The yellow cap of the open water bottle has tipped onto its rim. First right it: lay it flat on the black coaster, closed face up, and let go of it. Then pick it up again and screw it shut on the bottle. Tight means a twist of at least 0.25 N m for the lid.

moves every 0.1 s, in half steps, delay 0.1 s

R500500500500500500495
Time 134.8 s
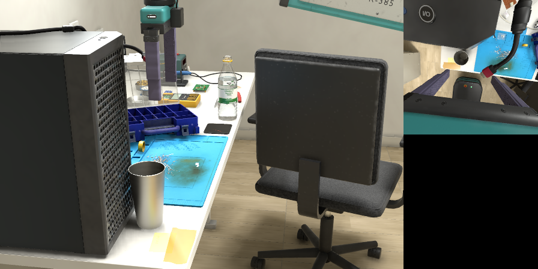C520 R472578533500600500518500598128e497513530

R502502507
R503506519500500500481
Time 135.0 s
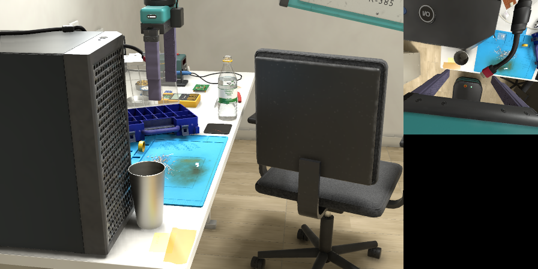C520 R473578534500600500518500598128e497513531

R505512541
R509520564500500500464
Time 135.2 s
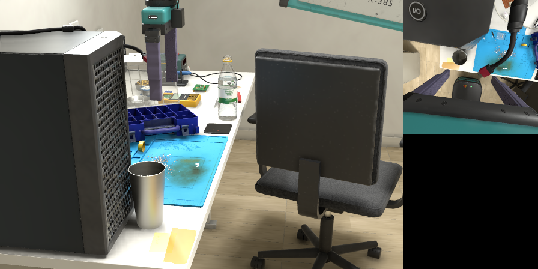C520 R473580539500600500518500598100e497514534

R512526584
R511532599500500500487
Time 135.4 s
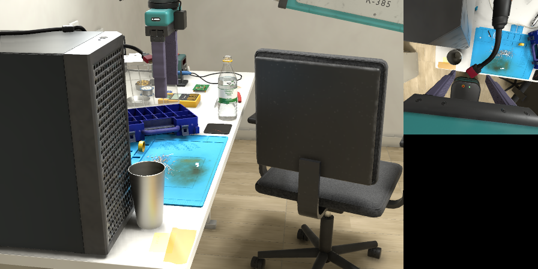C520 R474582546500600500518500598092e498517541

R502536606
R490540608500500500492
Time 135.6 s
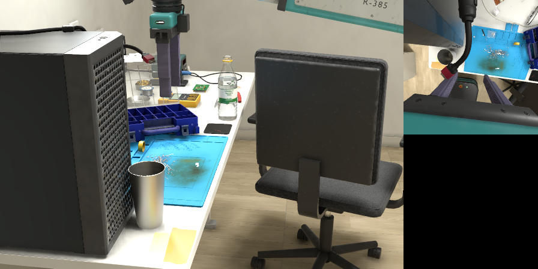C520 R475586557500600499518501598079e498520551

R477544607
R465548605502500501492
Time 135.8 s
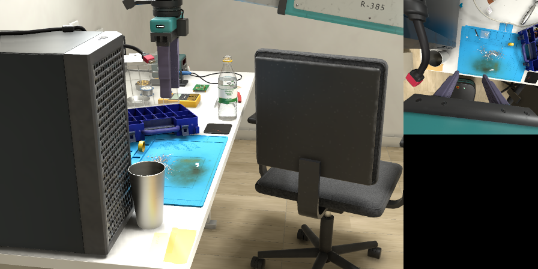C520 R473590569500600499518501598071e496524561

R457548604
R456550601502500501496
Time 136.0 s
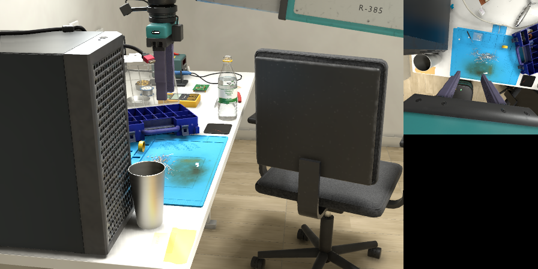C520 R468596580500600499518501598063e491528571

R458556597
R458562591
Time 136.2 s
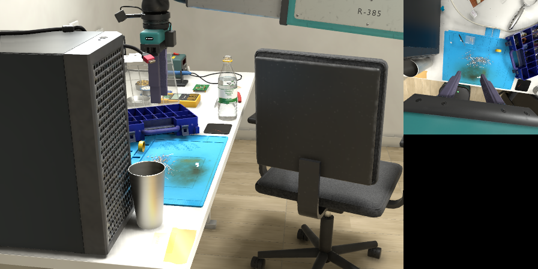C520 R464602590500600499518501598059e486533580

R456568584
R456570579
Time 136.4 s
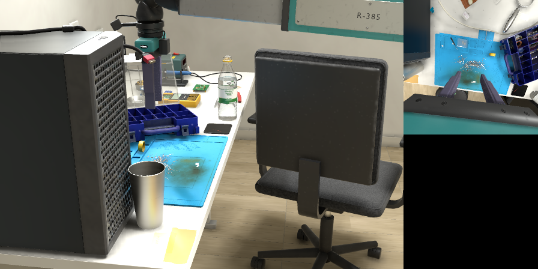C520 R459609600500600499518501598059e481539589

R457574576
R457574576502500501497
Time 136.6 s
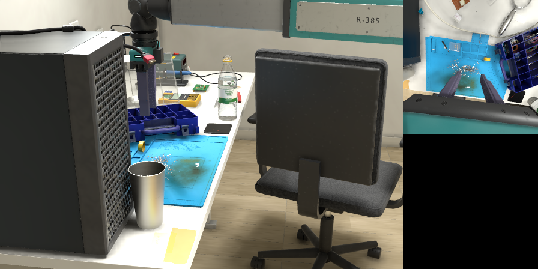C520 R453619610500600499518501598059e476546596

R460568570
R463562561
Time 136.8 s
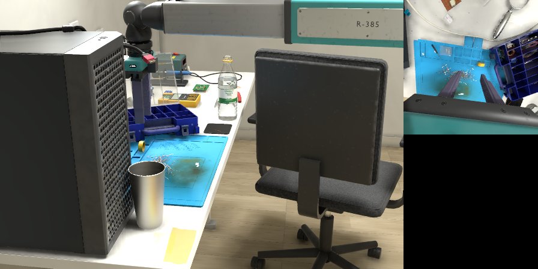C520 R450624615500600499518500598059e471553603

R473548547
R483532532
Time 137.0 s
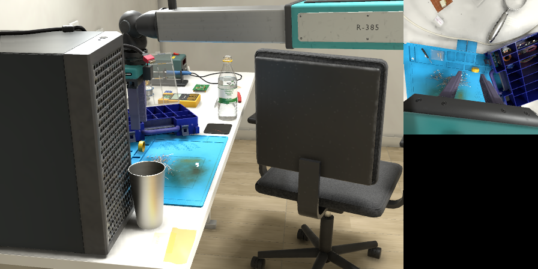C520 R446631622500600500518500598056e468558609

R492514516
R496504505
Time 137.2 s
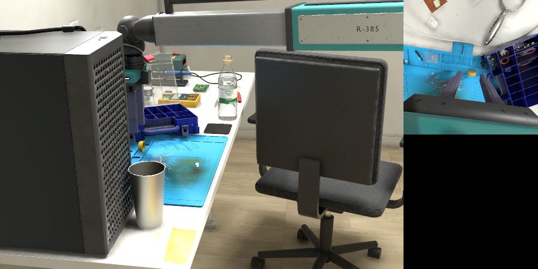C520 R446632623500600500518500598056e467560610

hold
R500500500
hold
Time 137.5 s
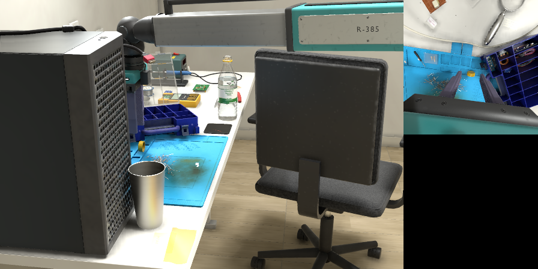C520 R445632623500600500518500598056e467560610

hold
R500506500
R500514500500500500496
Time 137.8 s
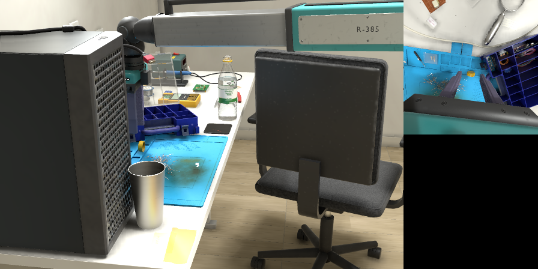C520 R445633623500600500518500598056e467560610

R499528502
R501538503500500500494
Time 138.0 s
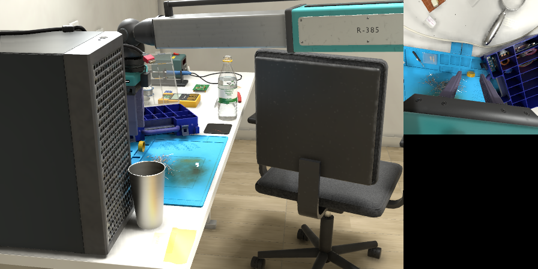C520 R445636623500600500518500598056e467563610

R501542503
R501542503
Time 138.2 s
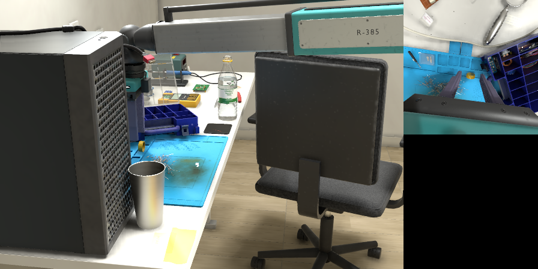C520 R446640623500600500518500598050e467567611

R502538501
R500530500
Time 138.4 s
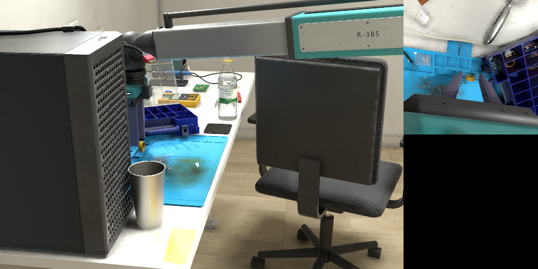C520 R446645623500600500518500598050e467570611

R500518500
R500512500
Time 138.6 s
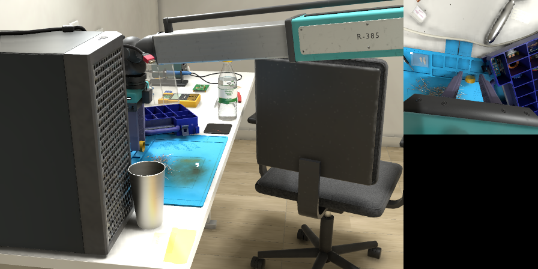C520 R446646623500600500518500598050e467572611

hold
hold
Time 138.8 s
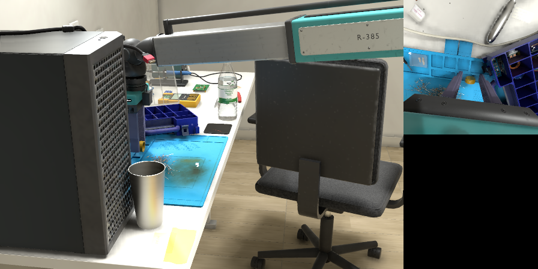C520 R446647623500600500518500598050e467573611

R500500500500500500479
hold
hold
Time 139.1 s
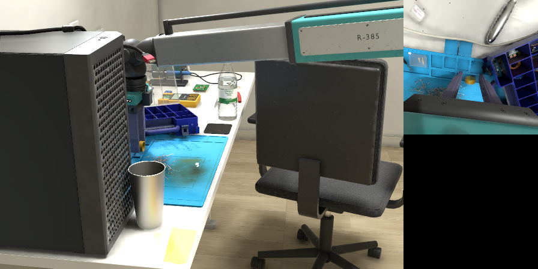C520 R446647623500600500518500598050e467573611

hold
hold
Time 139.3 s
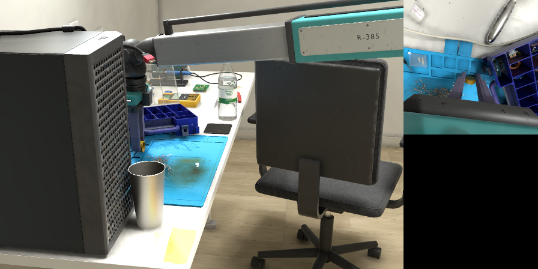C520 R446647623500600500518500598031e467573611

hold
hold
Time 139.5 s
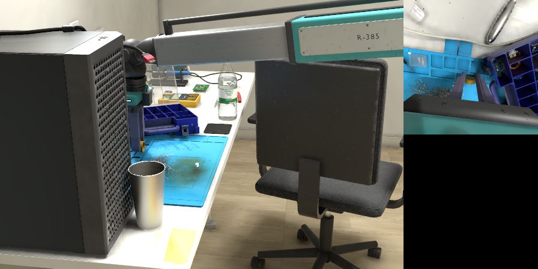C520 R446647623500600500518500598031e467573611

hold
R500490500
R500478500
R502460501
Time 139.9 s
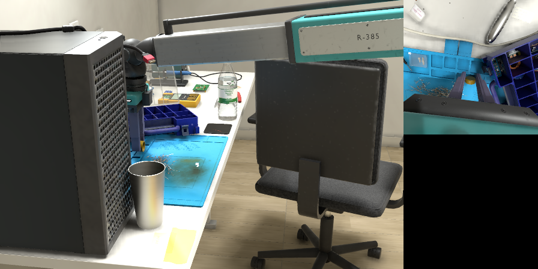C520 R446646623500600500518500598031e467571611

R505446504
R518438514502500507500
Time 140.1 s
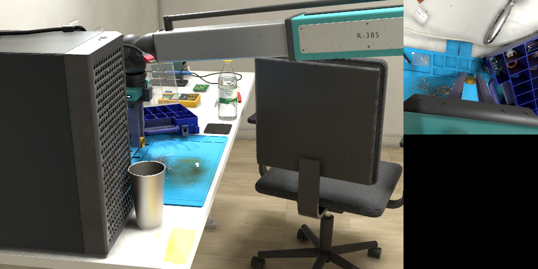C520 R446641624500600500518500598031e468566611

R534438524503500514500
R556442539505500521500
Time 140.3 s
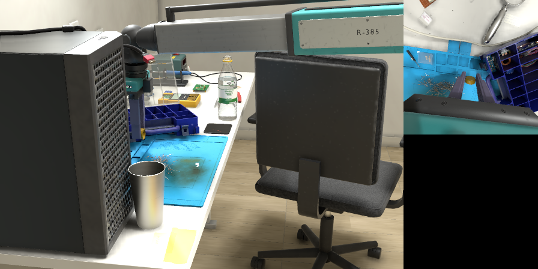C520 R448635625496600501518500598031e474560612

R570450551504500527500
R582458560505500532500
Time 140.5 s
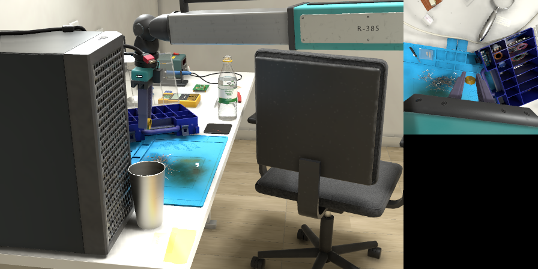C520 R457627632485599503518500598031e488556615

R587462564506500534500
R584472561507500537500
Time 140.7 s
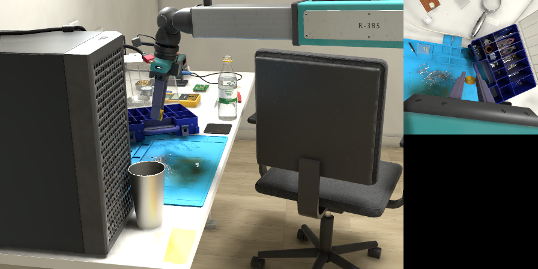C520 R466623638472596505518500598031e504554619

R578484558508500540500
R569504553508500544500
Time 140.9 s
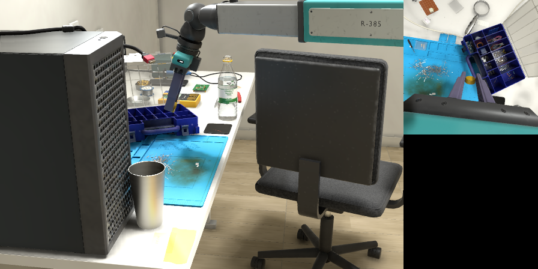C520 R474621645459591507517500598031e521556622

R561522547510500547500
R554534543510500547500
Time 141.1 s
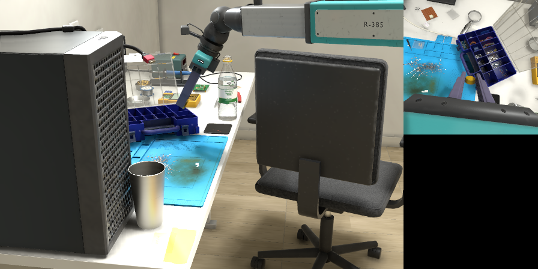C520 R480623648447584509517500598031e537563624

R550538541510502547500
R547538538508502544500
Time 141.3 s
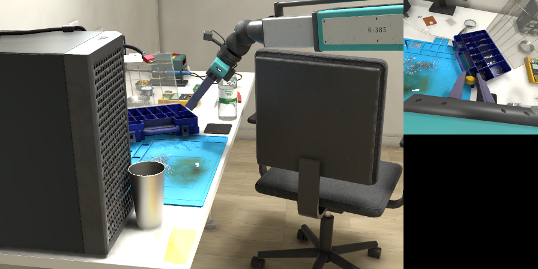C520 R487627654430571512518500598031e549573626

R544536535507500542500
R543534534507500542500
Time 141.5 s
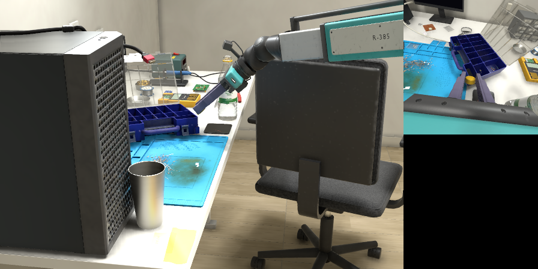C520 R490630657423562514518500598031e560583628

R543532534508500540500
R538526528508500535500
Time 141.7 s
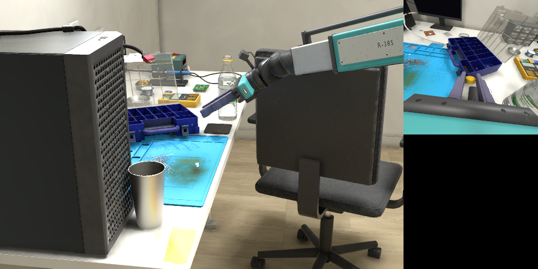C520 R496635661413546516518500598031e568594630

R527518519505500526500
R515510512502500516500
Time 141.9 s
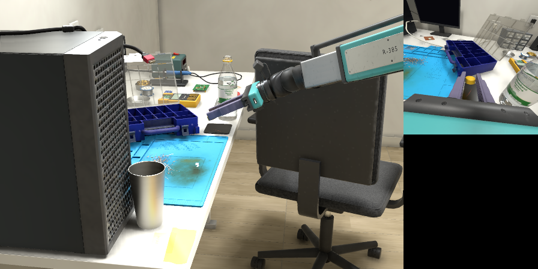C520 R499637663409538516518500598031e573602632

R507504505502500507500
hold
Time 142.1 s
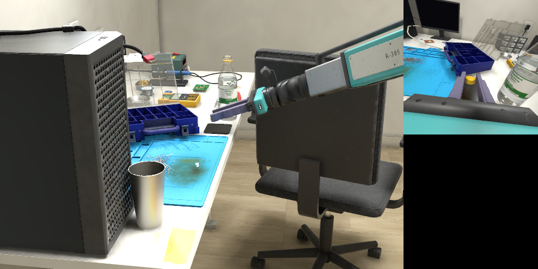C520 R500638665407533517518500598031e575604632

hold
hold
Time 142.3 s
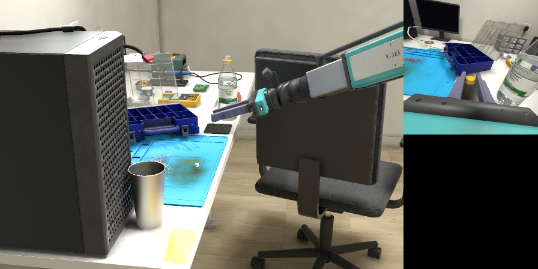C520 R500638664407533517518500598031e575604632

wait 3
R499502502
R499506502
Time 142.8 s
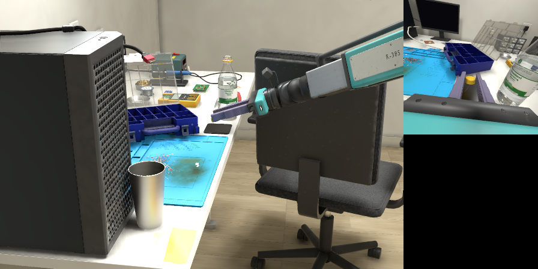C520 R500638665407533517518500598031e575604632

R499514502
R499520502
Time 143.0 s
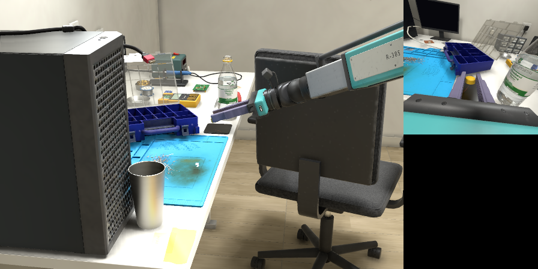C520 R500639665407533517518500598031e575605633

R501524503
R502524501
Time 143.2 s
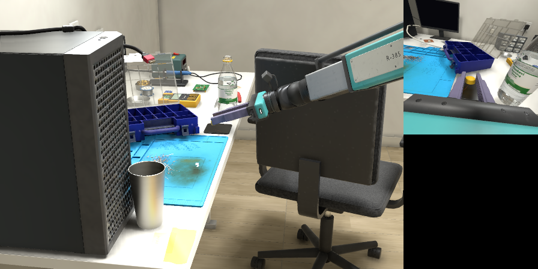C520 R500642665407533517518500598031e575607633

R502520501
R502518501
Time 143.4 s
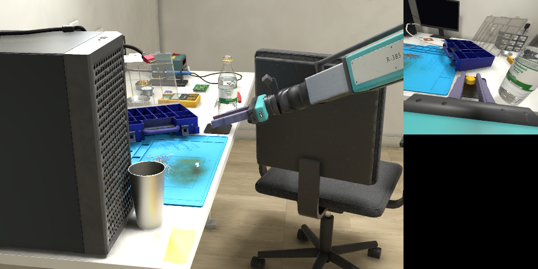C520 R500644665407533517518500598031e575609633

R504514501
R504512500
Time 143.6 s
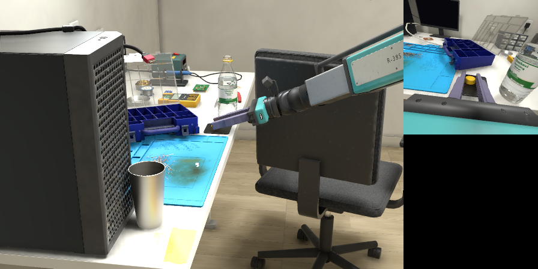C520 R501645665407533517518500598032e575611633

R502510501
R500508500
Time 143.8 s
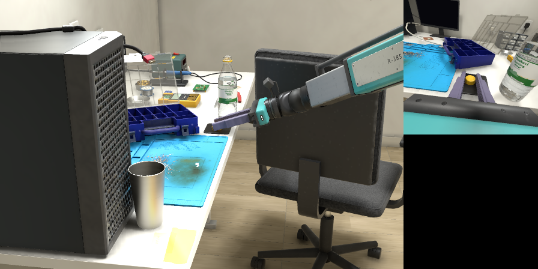C520 R501646665407533517518500598032e575611633

hold
hold
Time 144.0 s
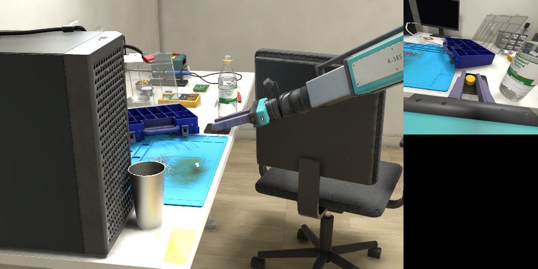C520 R501646665407532517518500598031e575611633

R498506499499500497519
hold
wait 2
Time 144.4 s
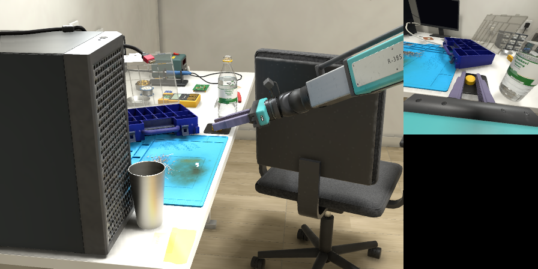C520 R501646665407533517518500598046e575612633

R499502502
hold
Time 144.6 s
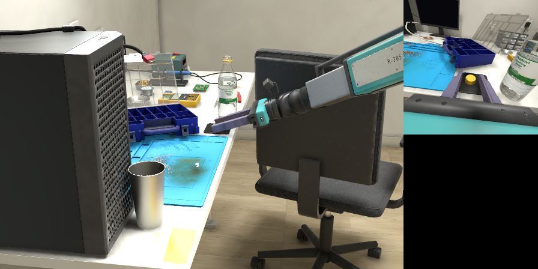C520 R501646665407533517518500598050e575612633

R500502500501500498500
R496498500498500493500
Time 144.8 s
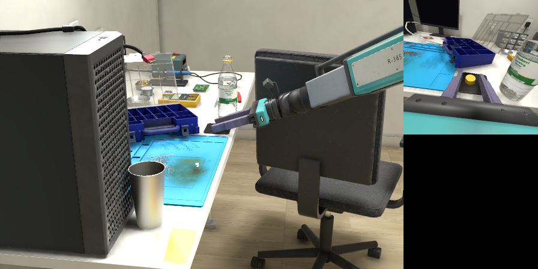C520 R501646665407534517518500598050e575611633

R496494500497500486500
R497490501494502478500
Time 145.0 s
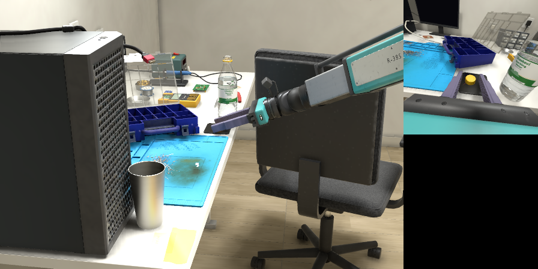C520 R501646665409538516518500598050e574608633

R501486498488504470500
R501488498480508464500
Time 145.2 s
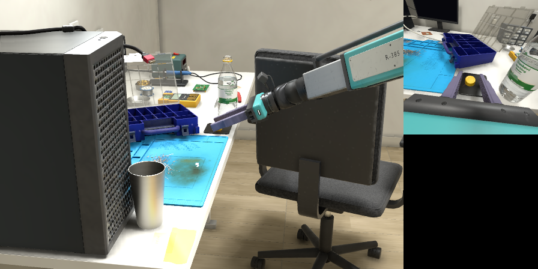C520 R501644665415551516520503598050e571601633

R503490499472512461500
R502494501469518464500
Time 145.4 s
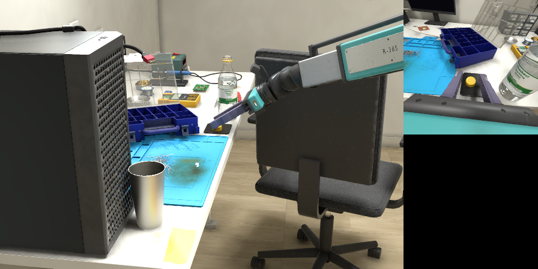C520 R501643665424564514526510596050e567592634

R502496501467524468500
R502498501467530470500
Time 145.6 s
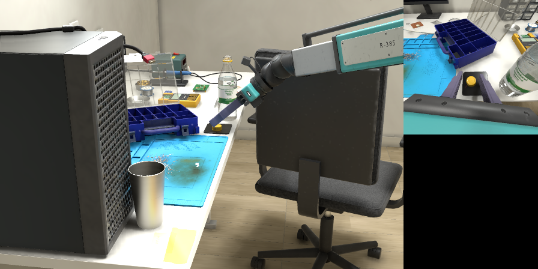C520 R501643665433573512537518591050e561586635

R502500501467534468500
R503500499468536466500
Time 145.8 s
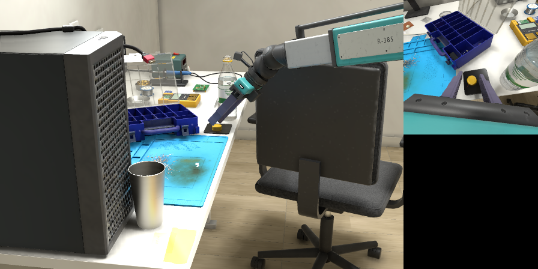C520 R501643665444582511550523583050e555580636

R503496499469540464500
R504496500470544462500
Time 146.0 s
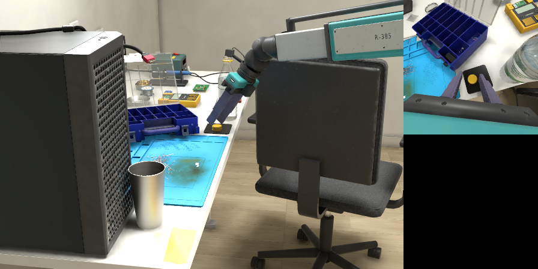C520 R502642665454588509561524575050e548575638

R504496500472546461500
R503494499476548458500
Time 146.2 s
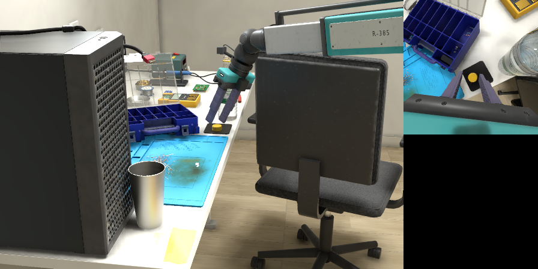C520 R502642665468595506576522561050e539571640

R503494499479548460500
R503492499485544462500
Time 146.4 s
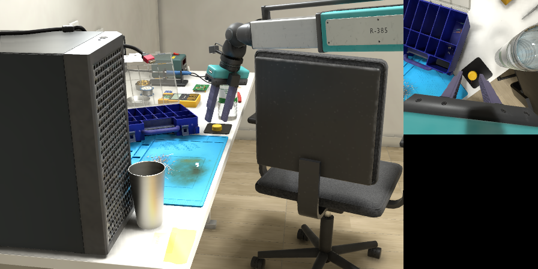C520 R503641665487599503591511541050e529568643

R504494500490534470500
R503496499495522481500
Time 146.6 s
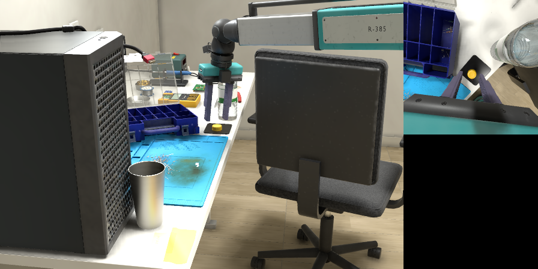C520 R503641665496600501595504532050e522567645

R500498500497512490500
hold
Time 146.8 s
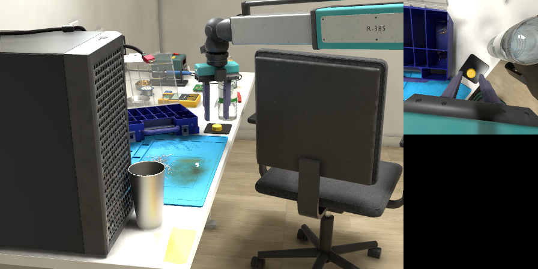C520 R503640665500600500596500527050e519567646

hold
hold
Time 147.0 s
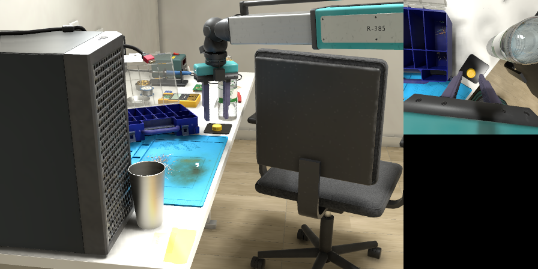C520 R503640665500600500596500527050e519567646

hold
R500506500
R501512498500500500497
R503520499
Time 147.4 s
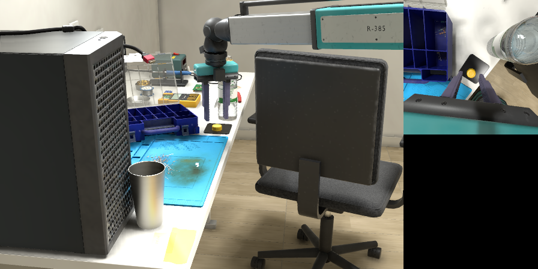C520 R503642665500600500596500527050e519568646

R502526501
R502530501
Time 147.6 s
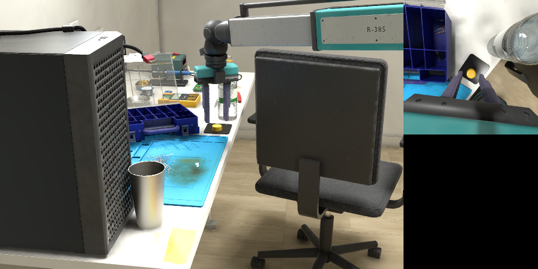C520 R503643664500600500596500527050e519570646

R500528500
R500518500
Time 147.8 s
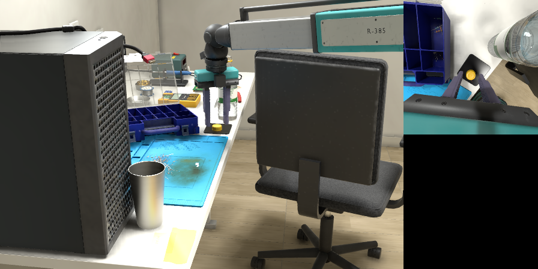C520 R503647665500600500596500527047e519573646

R500510500
hold
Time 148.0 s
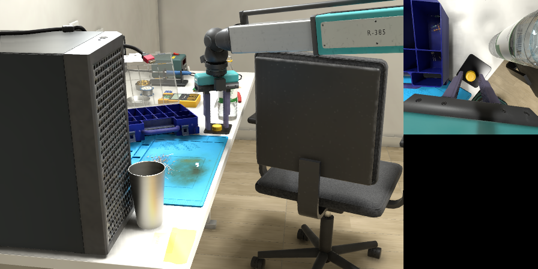C520 R503648665500600500596500527047e519574646

hold
R498500499500500500460
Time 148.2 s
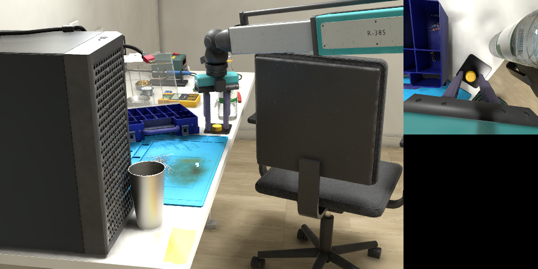C520 R503649665500600500596500527047e519574646

R498500499500500500460
R500500500500500500460
hold
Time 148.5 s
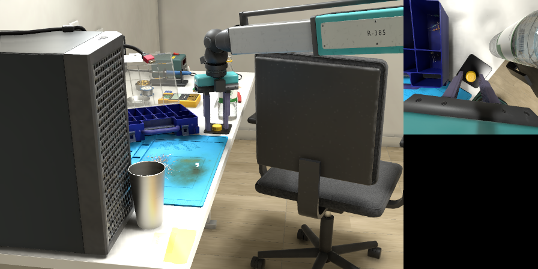C520 R503649664500600500596500527031e519574646

R500500500500500500469
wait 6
R499490497
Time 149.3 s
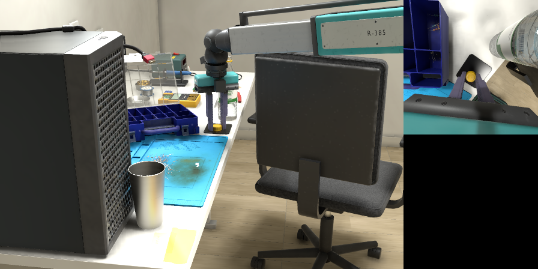C520 R503649664500600500596500527030e519574646

R498476493
R496454488500498500500
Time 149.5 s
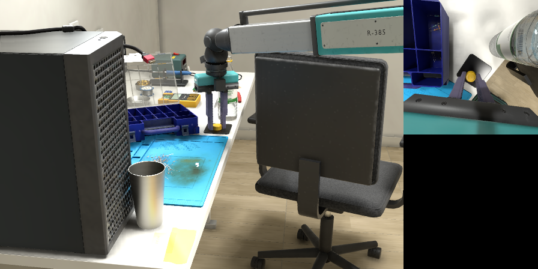C520 R503645664500600500596500527030e519572645

R495432485500494500500
R495412490500486500500
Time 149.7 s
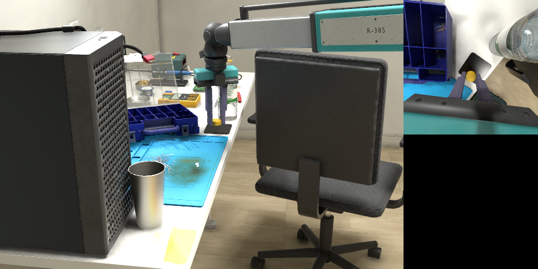C520 R503640662500600500596500529030e519566643

R499396497500474500500
R503386510498460499500
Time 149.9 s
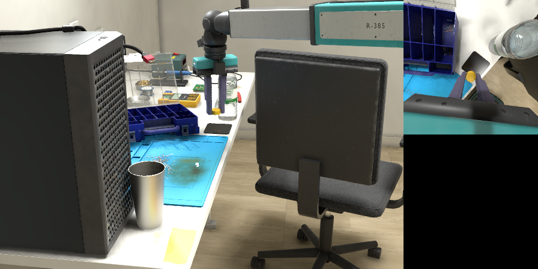C520 R502626662500600500591500541030e519557643

R507380520498450499500
R509378525500446500500
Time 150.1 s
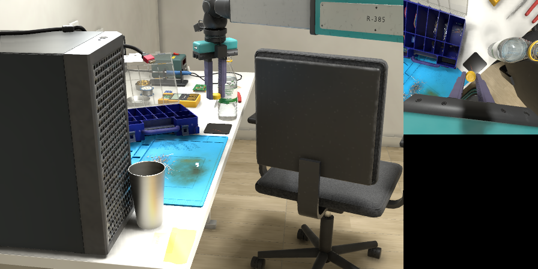C520 R503616664500600500584500554030e519545645

R509380527500442500500
R510394530500436500500
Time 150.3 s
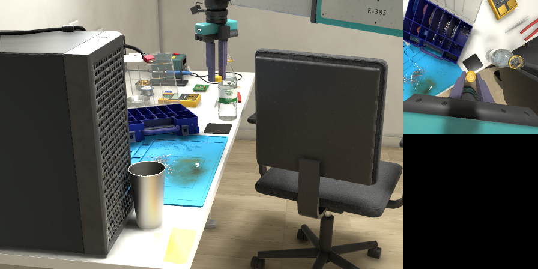C520 R504600667500600500567500575030e520534647

R512414535500428500500
R513444539500422500500
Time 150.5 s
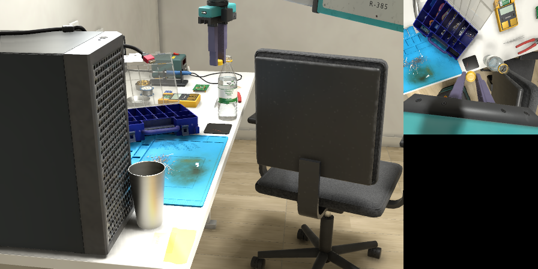C520 R505593670500600500550500586030e521525651

R513468539501418498500
R513486539501416498500
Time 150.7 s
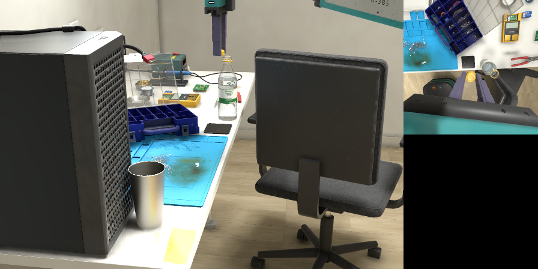C520 R507589674500600500522500597030e522522655

R514496542500416500500
R516502543502416501500
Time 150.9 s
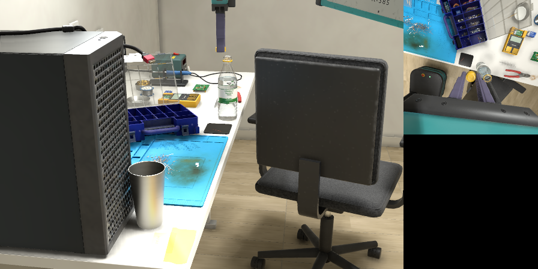C520 R508589679500600499492501600030e523521659

R514502542502414501500
R514502540500414500500
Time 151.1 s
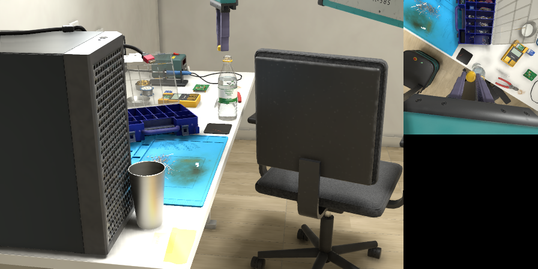C520 R510589684500600500454500589030e524522663

R514502540500416500500
R514502540502418501500
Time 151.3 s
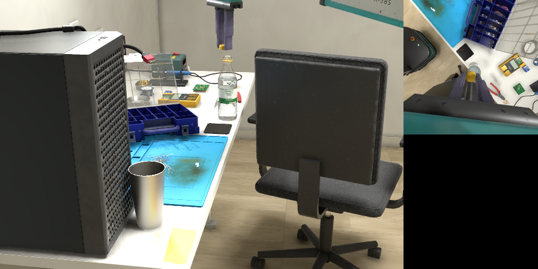C520 R511589688500600500435500576030e525522667

R510500534502428501500
R508500524500448500500
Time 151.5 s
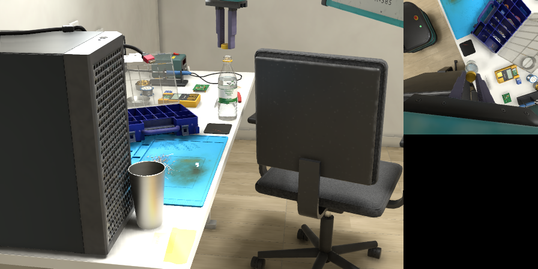C520 R513589692500600500414500551030e526522671

R505502515500470500500
R502500507500486500500
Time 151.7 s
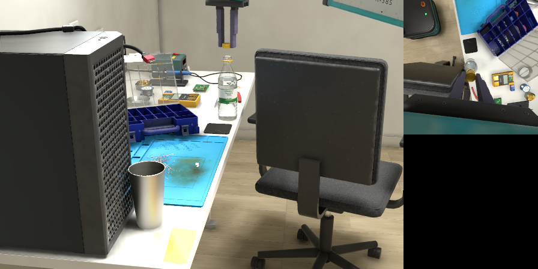C520 R513589693500600500410500544030e527522672

hold
hold
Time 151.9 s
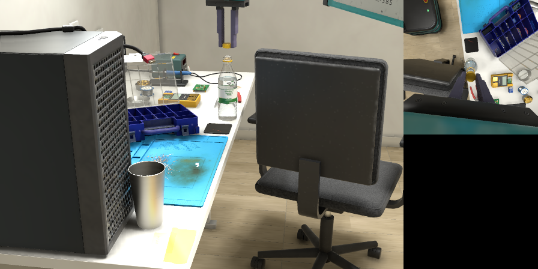C520 R513589693500600500409500542030e527522673

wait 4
R500506500
R501510498
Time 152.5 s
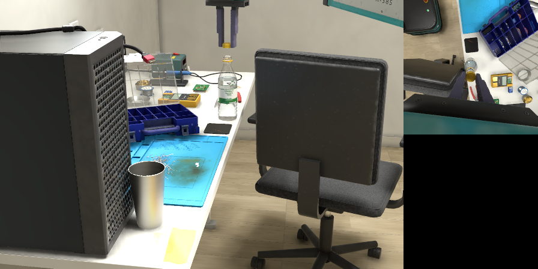C520 R513589693500600500409500542030e527522673

R501518498
R500524500
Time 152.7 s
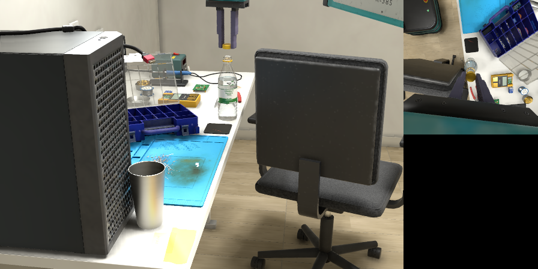C520 R513591693500600500409500542030e527524672

R498526499
R498524499
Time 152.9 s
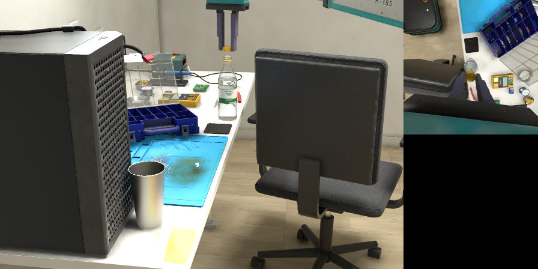C520 R513594693500600500409500542030e527526672

R501520498
R500516500
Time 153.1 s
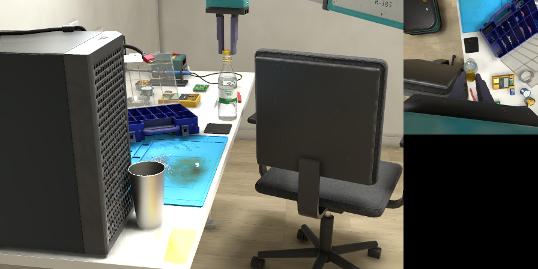C520 R513596693500600500409500542030e527528672

R500512500
R500512500
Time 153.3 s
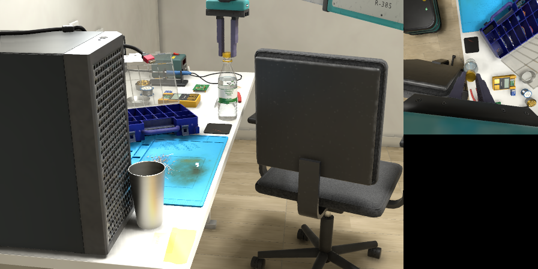C520 R513598693500600500409500542030e527530672

R500508500
hold
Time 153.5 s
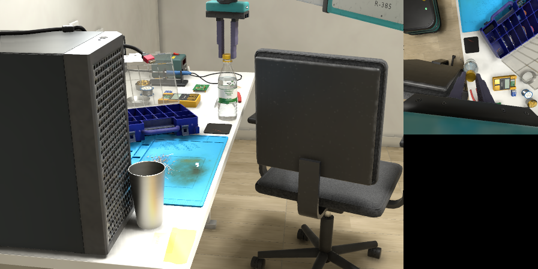C520 R513598693500600500409500542030e527530672

hold
R500512500
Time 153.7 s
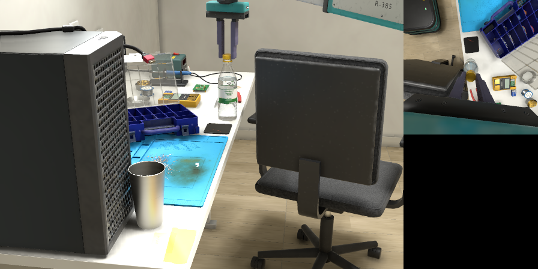C520 R513598693500600500409500542030e527530672

R500518500500506500500
R500520500500532500500
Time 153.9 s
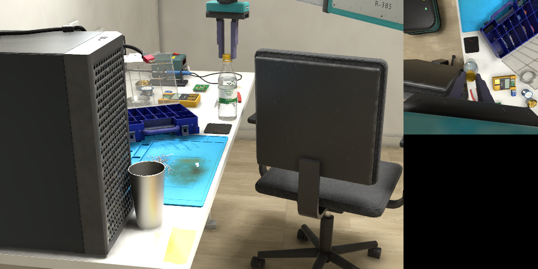C520 R513598693500600500410500544030e527530672

R500520500498564499500
R500520500498582499500
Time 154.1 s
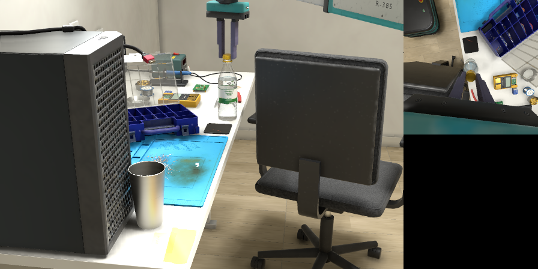C520 R513598693500600500417500556030e527530672

R500520500500588500500
R500520500500590500500
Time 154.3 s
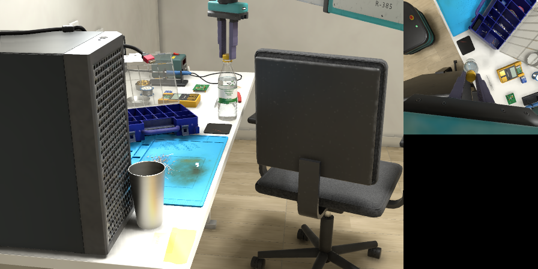C520 R513598693500600500445500583030e527530672

R500520500498590499500
R500520500498590499500
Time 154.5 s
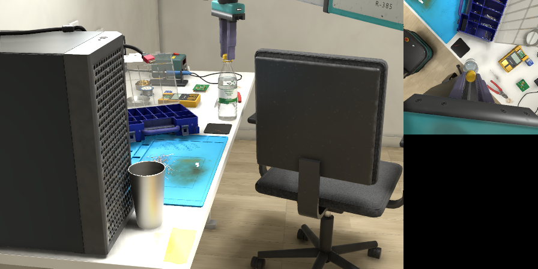C520 R513599693500600500467500594030e527530672

R500520500500592500500
R500520500500592500500
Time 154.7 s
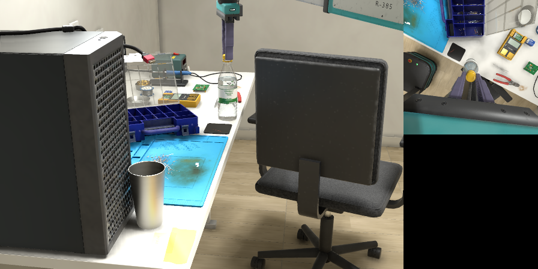C520 R513599693500600500508500600030e527530672

R500520500498590499500
R498520499498590499500
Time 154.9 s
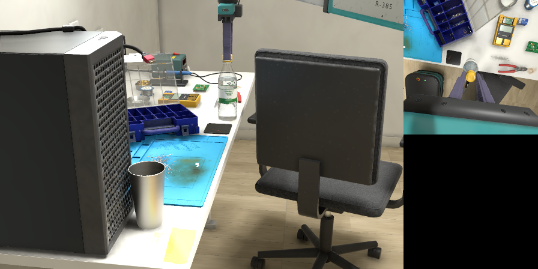C520 R513599693500600500539500592030e527531672

R498520499500592500500
R500520500500592500500
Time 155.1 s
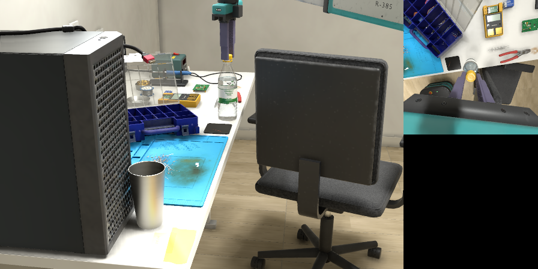C520 R513599693500600500561500579030e527531672

R500520500498590499500
R498520499498590499500
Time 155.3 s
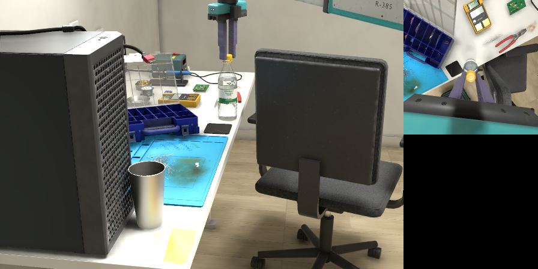C520 R513599693500600500587500548030e527531672

R498522499500590500500
R498524499500590500500
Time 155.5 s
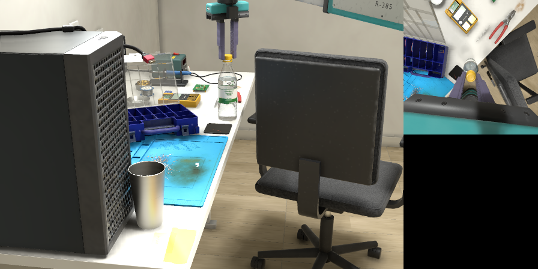C520 R513599693500600501598500518030e526531672

R500526500498592499500
R498528499497592501500
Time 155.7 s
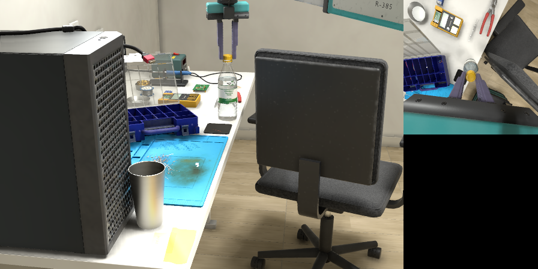C520 R513599693500600500599500485030e526531672

R498530499499590502500
R498532499500590500500
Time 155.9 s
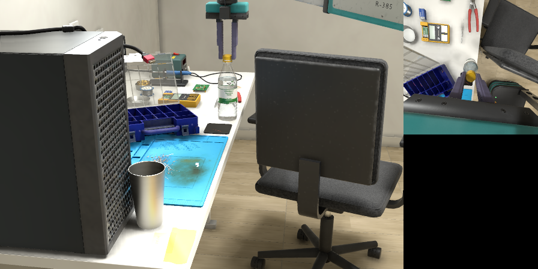C520 R513599693500600501589500454030e526531672

R497534501498590499500
R497536501497592501500
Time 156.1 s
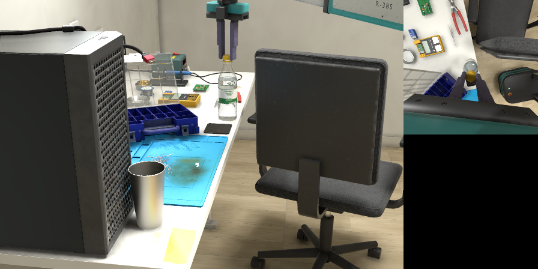C520 R513599693500600500569500428030e526531672

R499536502499592502500
R499536502500590500500
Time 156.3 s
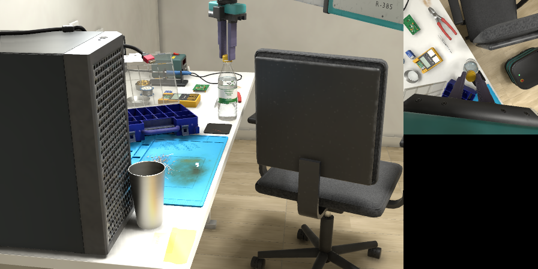C520 R513599693500600500541500409030e526531672

R497536501500590500500
R499536502500592500500
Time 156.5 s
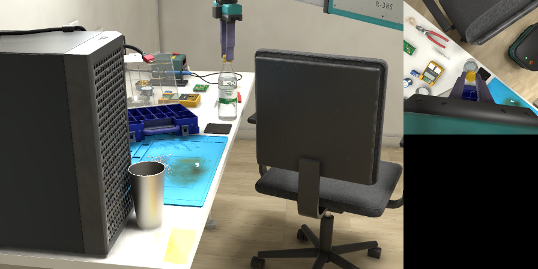C520 R513599693500600500518500402030e526531672

R499536502500592500500
R499536502500584500500
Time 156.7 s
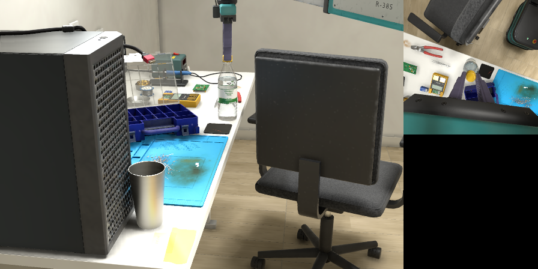C520 R513599693500600500485500401030e526531673

R497536501500554500500
R497536501500524500500
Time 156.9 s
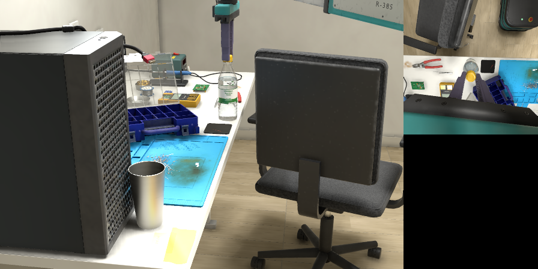C520 R513599693500600500459500409030e526531673

hold
hold
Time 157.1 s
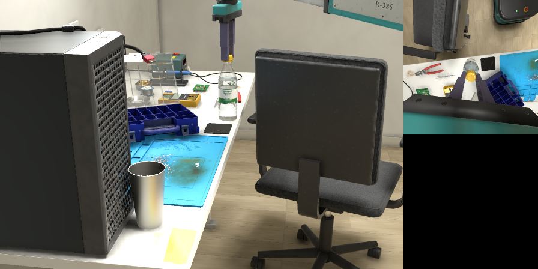C520 R513599693500600500455500411030e526531672

R499538504500504500500
R499538504500508500500
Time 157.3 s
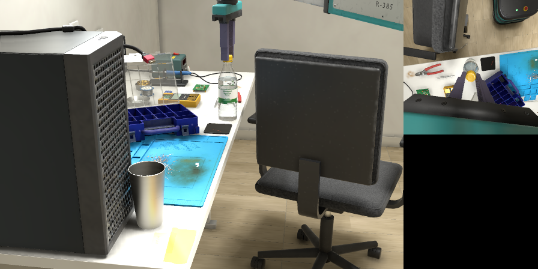C520 R513599693500600500455500411030e526531673

R499538504500522500500
R497538503500534500500
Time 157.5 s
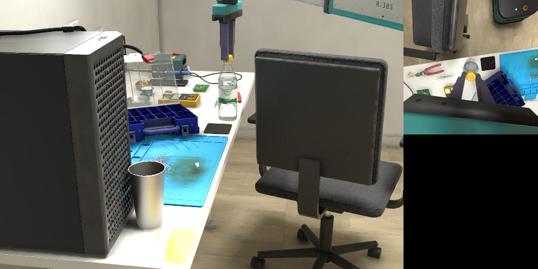C520 R513599693500600500449500414030e526531673

R497538501500526500500
hold
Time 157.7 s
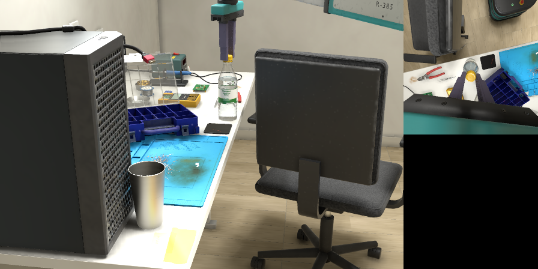C520 R513599693500600500441500419030e526531673

hold
R497524501
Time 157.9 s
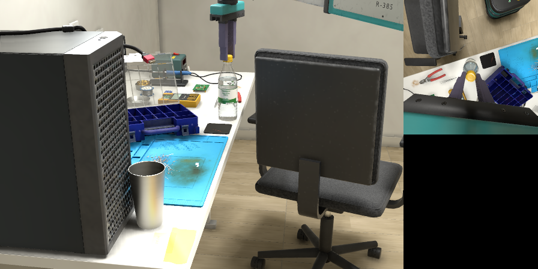C520 R513599693500600500441500419030e526531672

R497512501
R499506502
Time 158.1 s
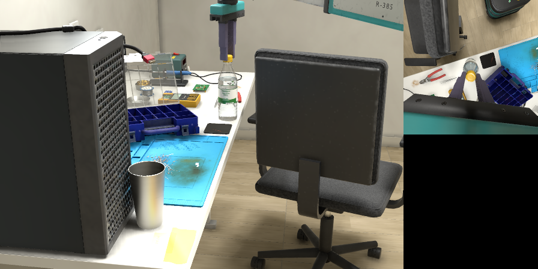C520 R513599693500600500440500420030e526531672

R499502502500502500530
hold
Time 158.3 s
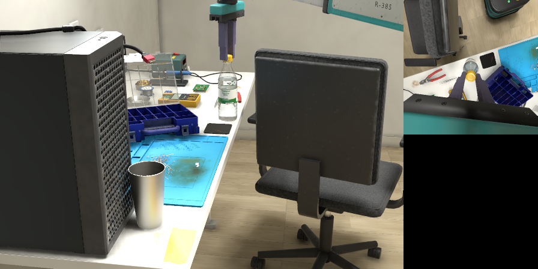C520 R513599693500600500440500420030e527531672

hold
hold
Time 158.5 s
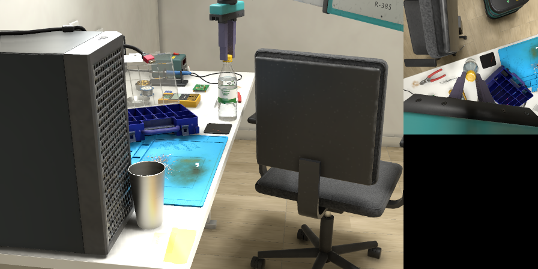C520 R513599693500600499440500420030e527531672

hold
hold
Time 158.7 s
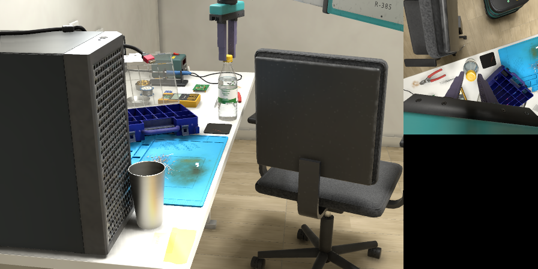C520 R513599693500600500440500420060e527531672

R500498500
R500492500
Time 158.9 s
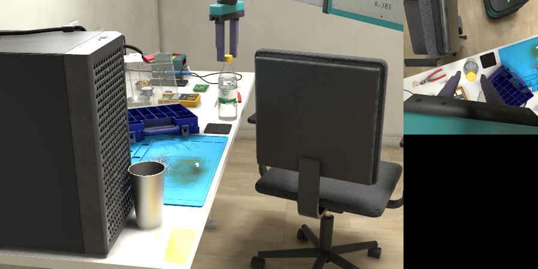C520 R513599693500600500440500420060e527531672

R501484498
R501470496
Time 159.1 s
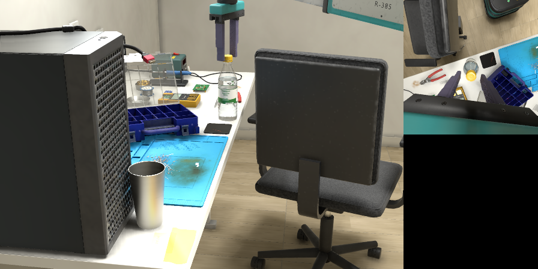C520 R513598693500600500440500420060e527529672

R503456493
R508444484
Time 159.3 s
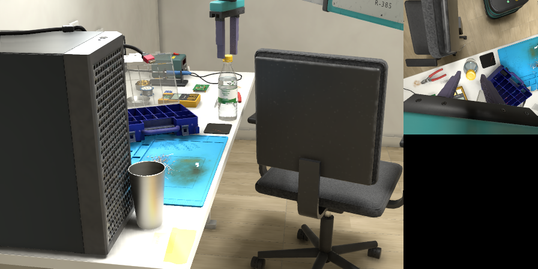C520 R513594693500600500440500420060e527525672

R515438478
R519442473
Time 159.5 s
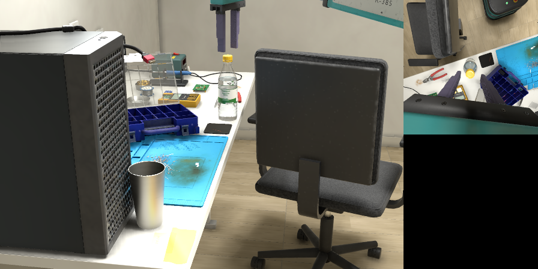C520 R514588691500600500440500420060e528519669

R520450471
R514466475
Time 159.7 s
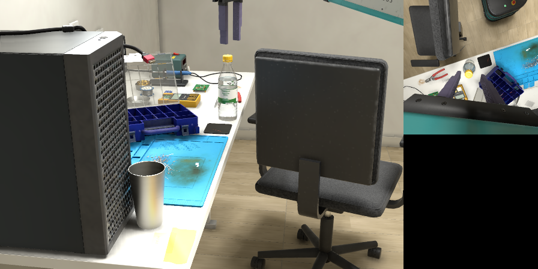C520 R516582688500600500440500420060e531515666

R509480482
R506492491
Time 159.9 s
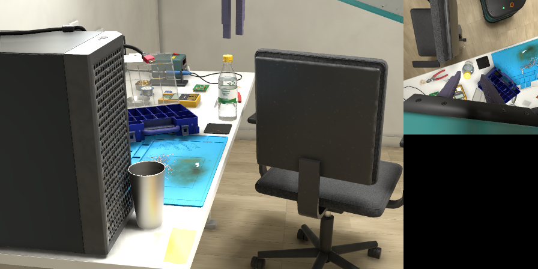C520 R518579685500600500440500420060e532512664

hold
hold
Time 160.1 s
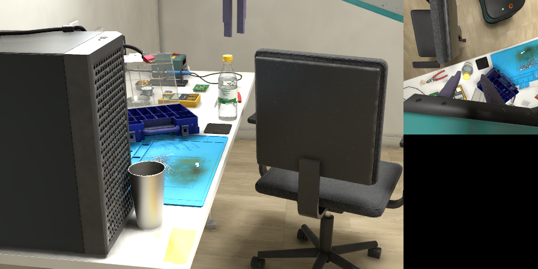C520 R518578685500600500440500420060e532512664

hold
hold
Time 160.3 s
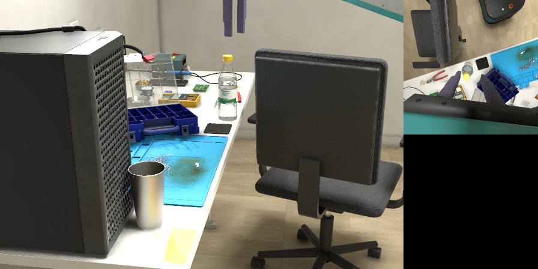C520 R518578685500600500440500420060e532512664

hold
hold
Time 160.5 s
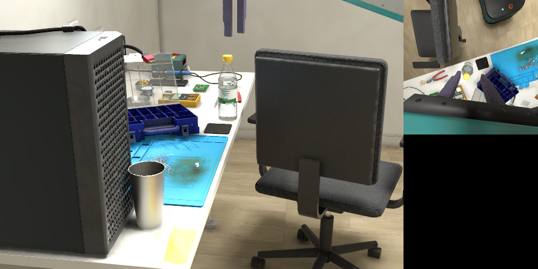C520 R518578685500600500440500420060e532512664

hold
hold
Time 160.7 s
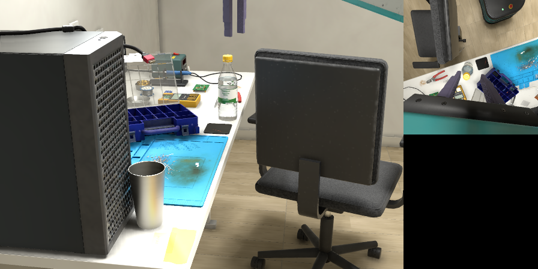C520 R518578685500600500440500420060e532512664

hold
hold
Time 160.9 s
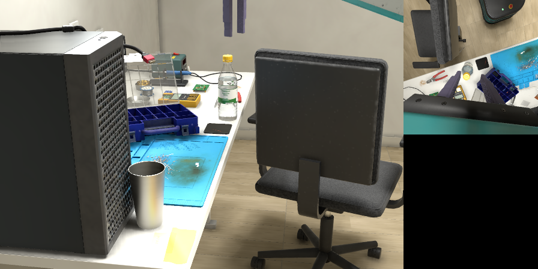C520 R518578685500600500440500420060e532512664

done
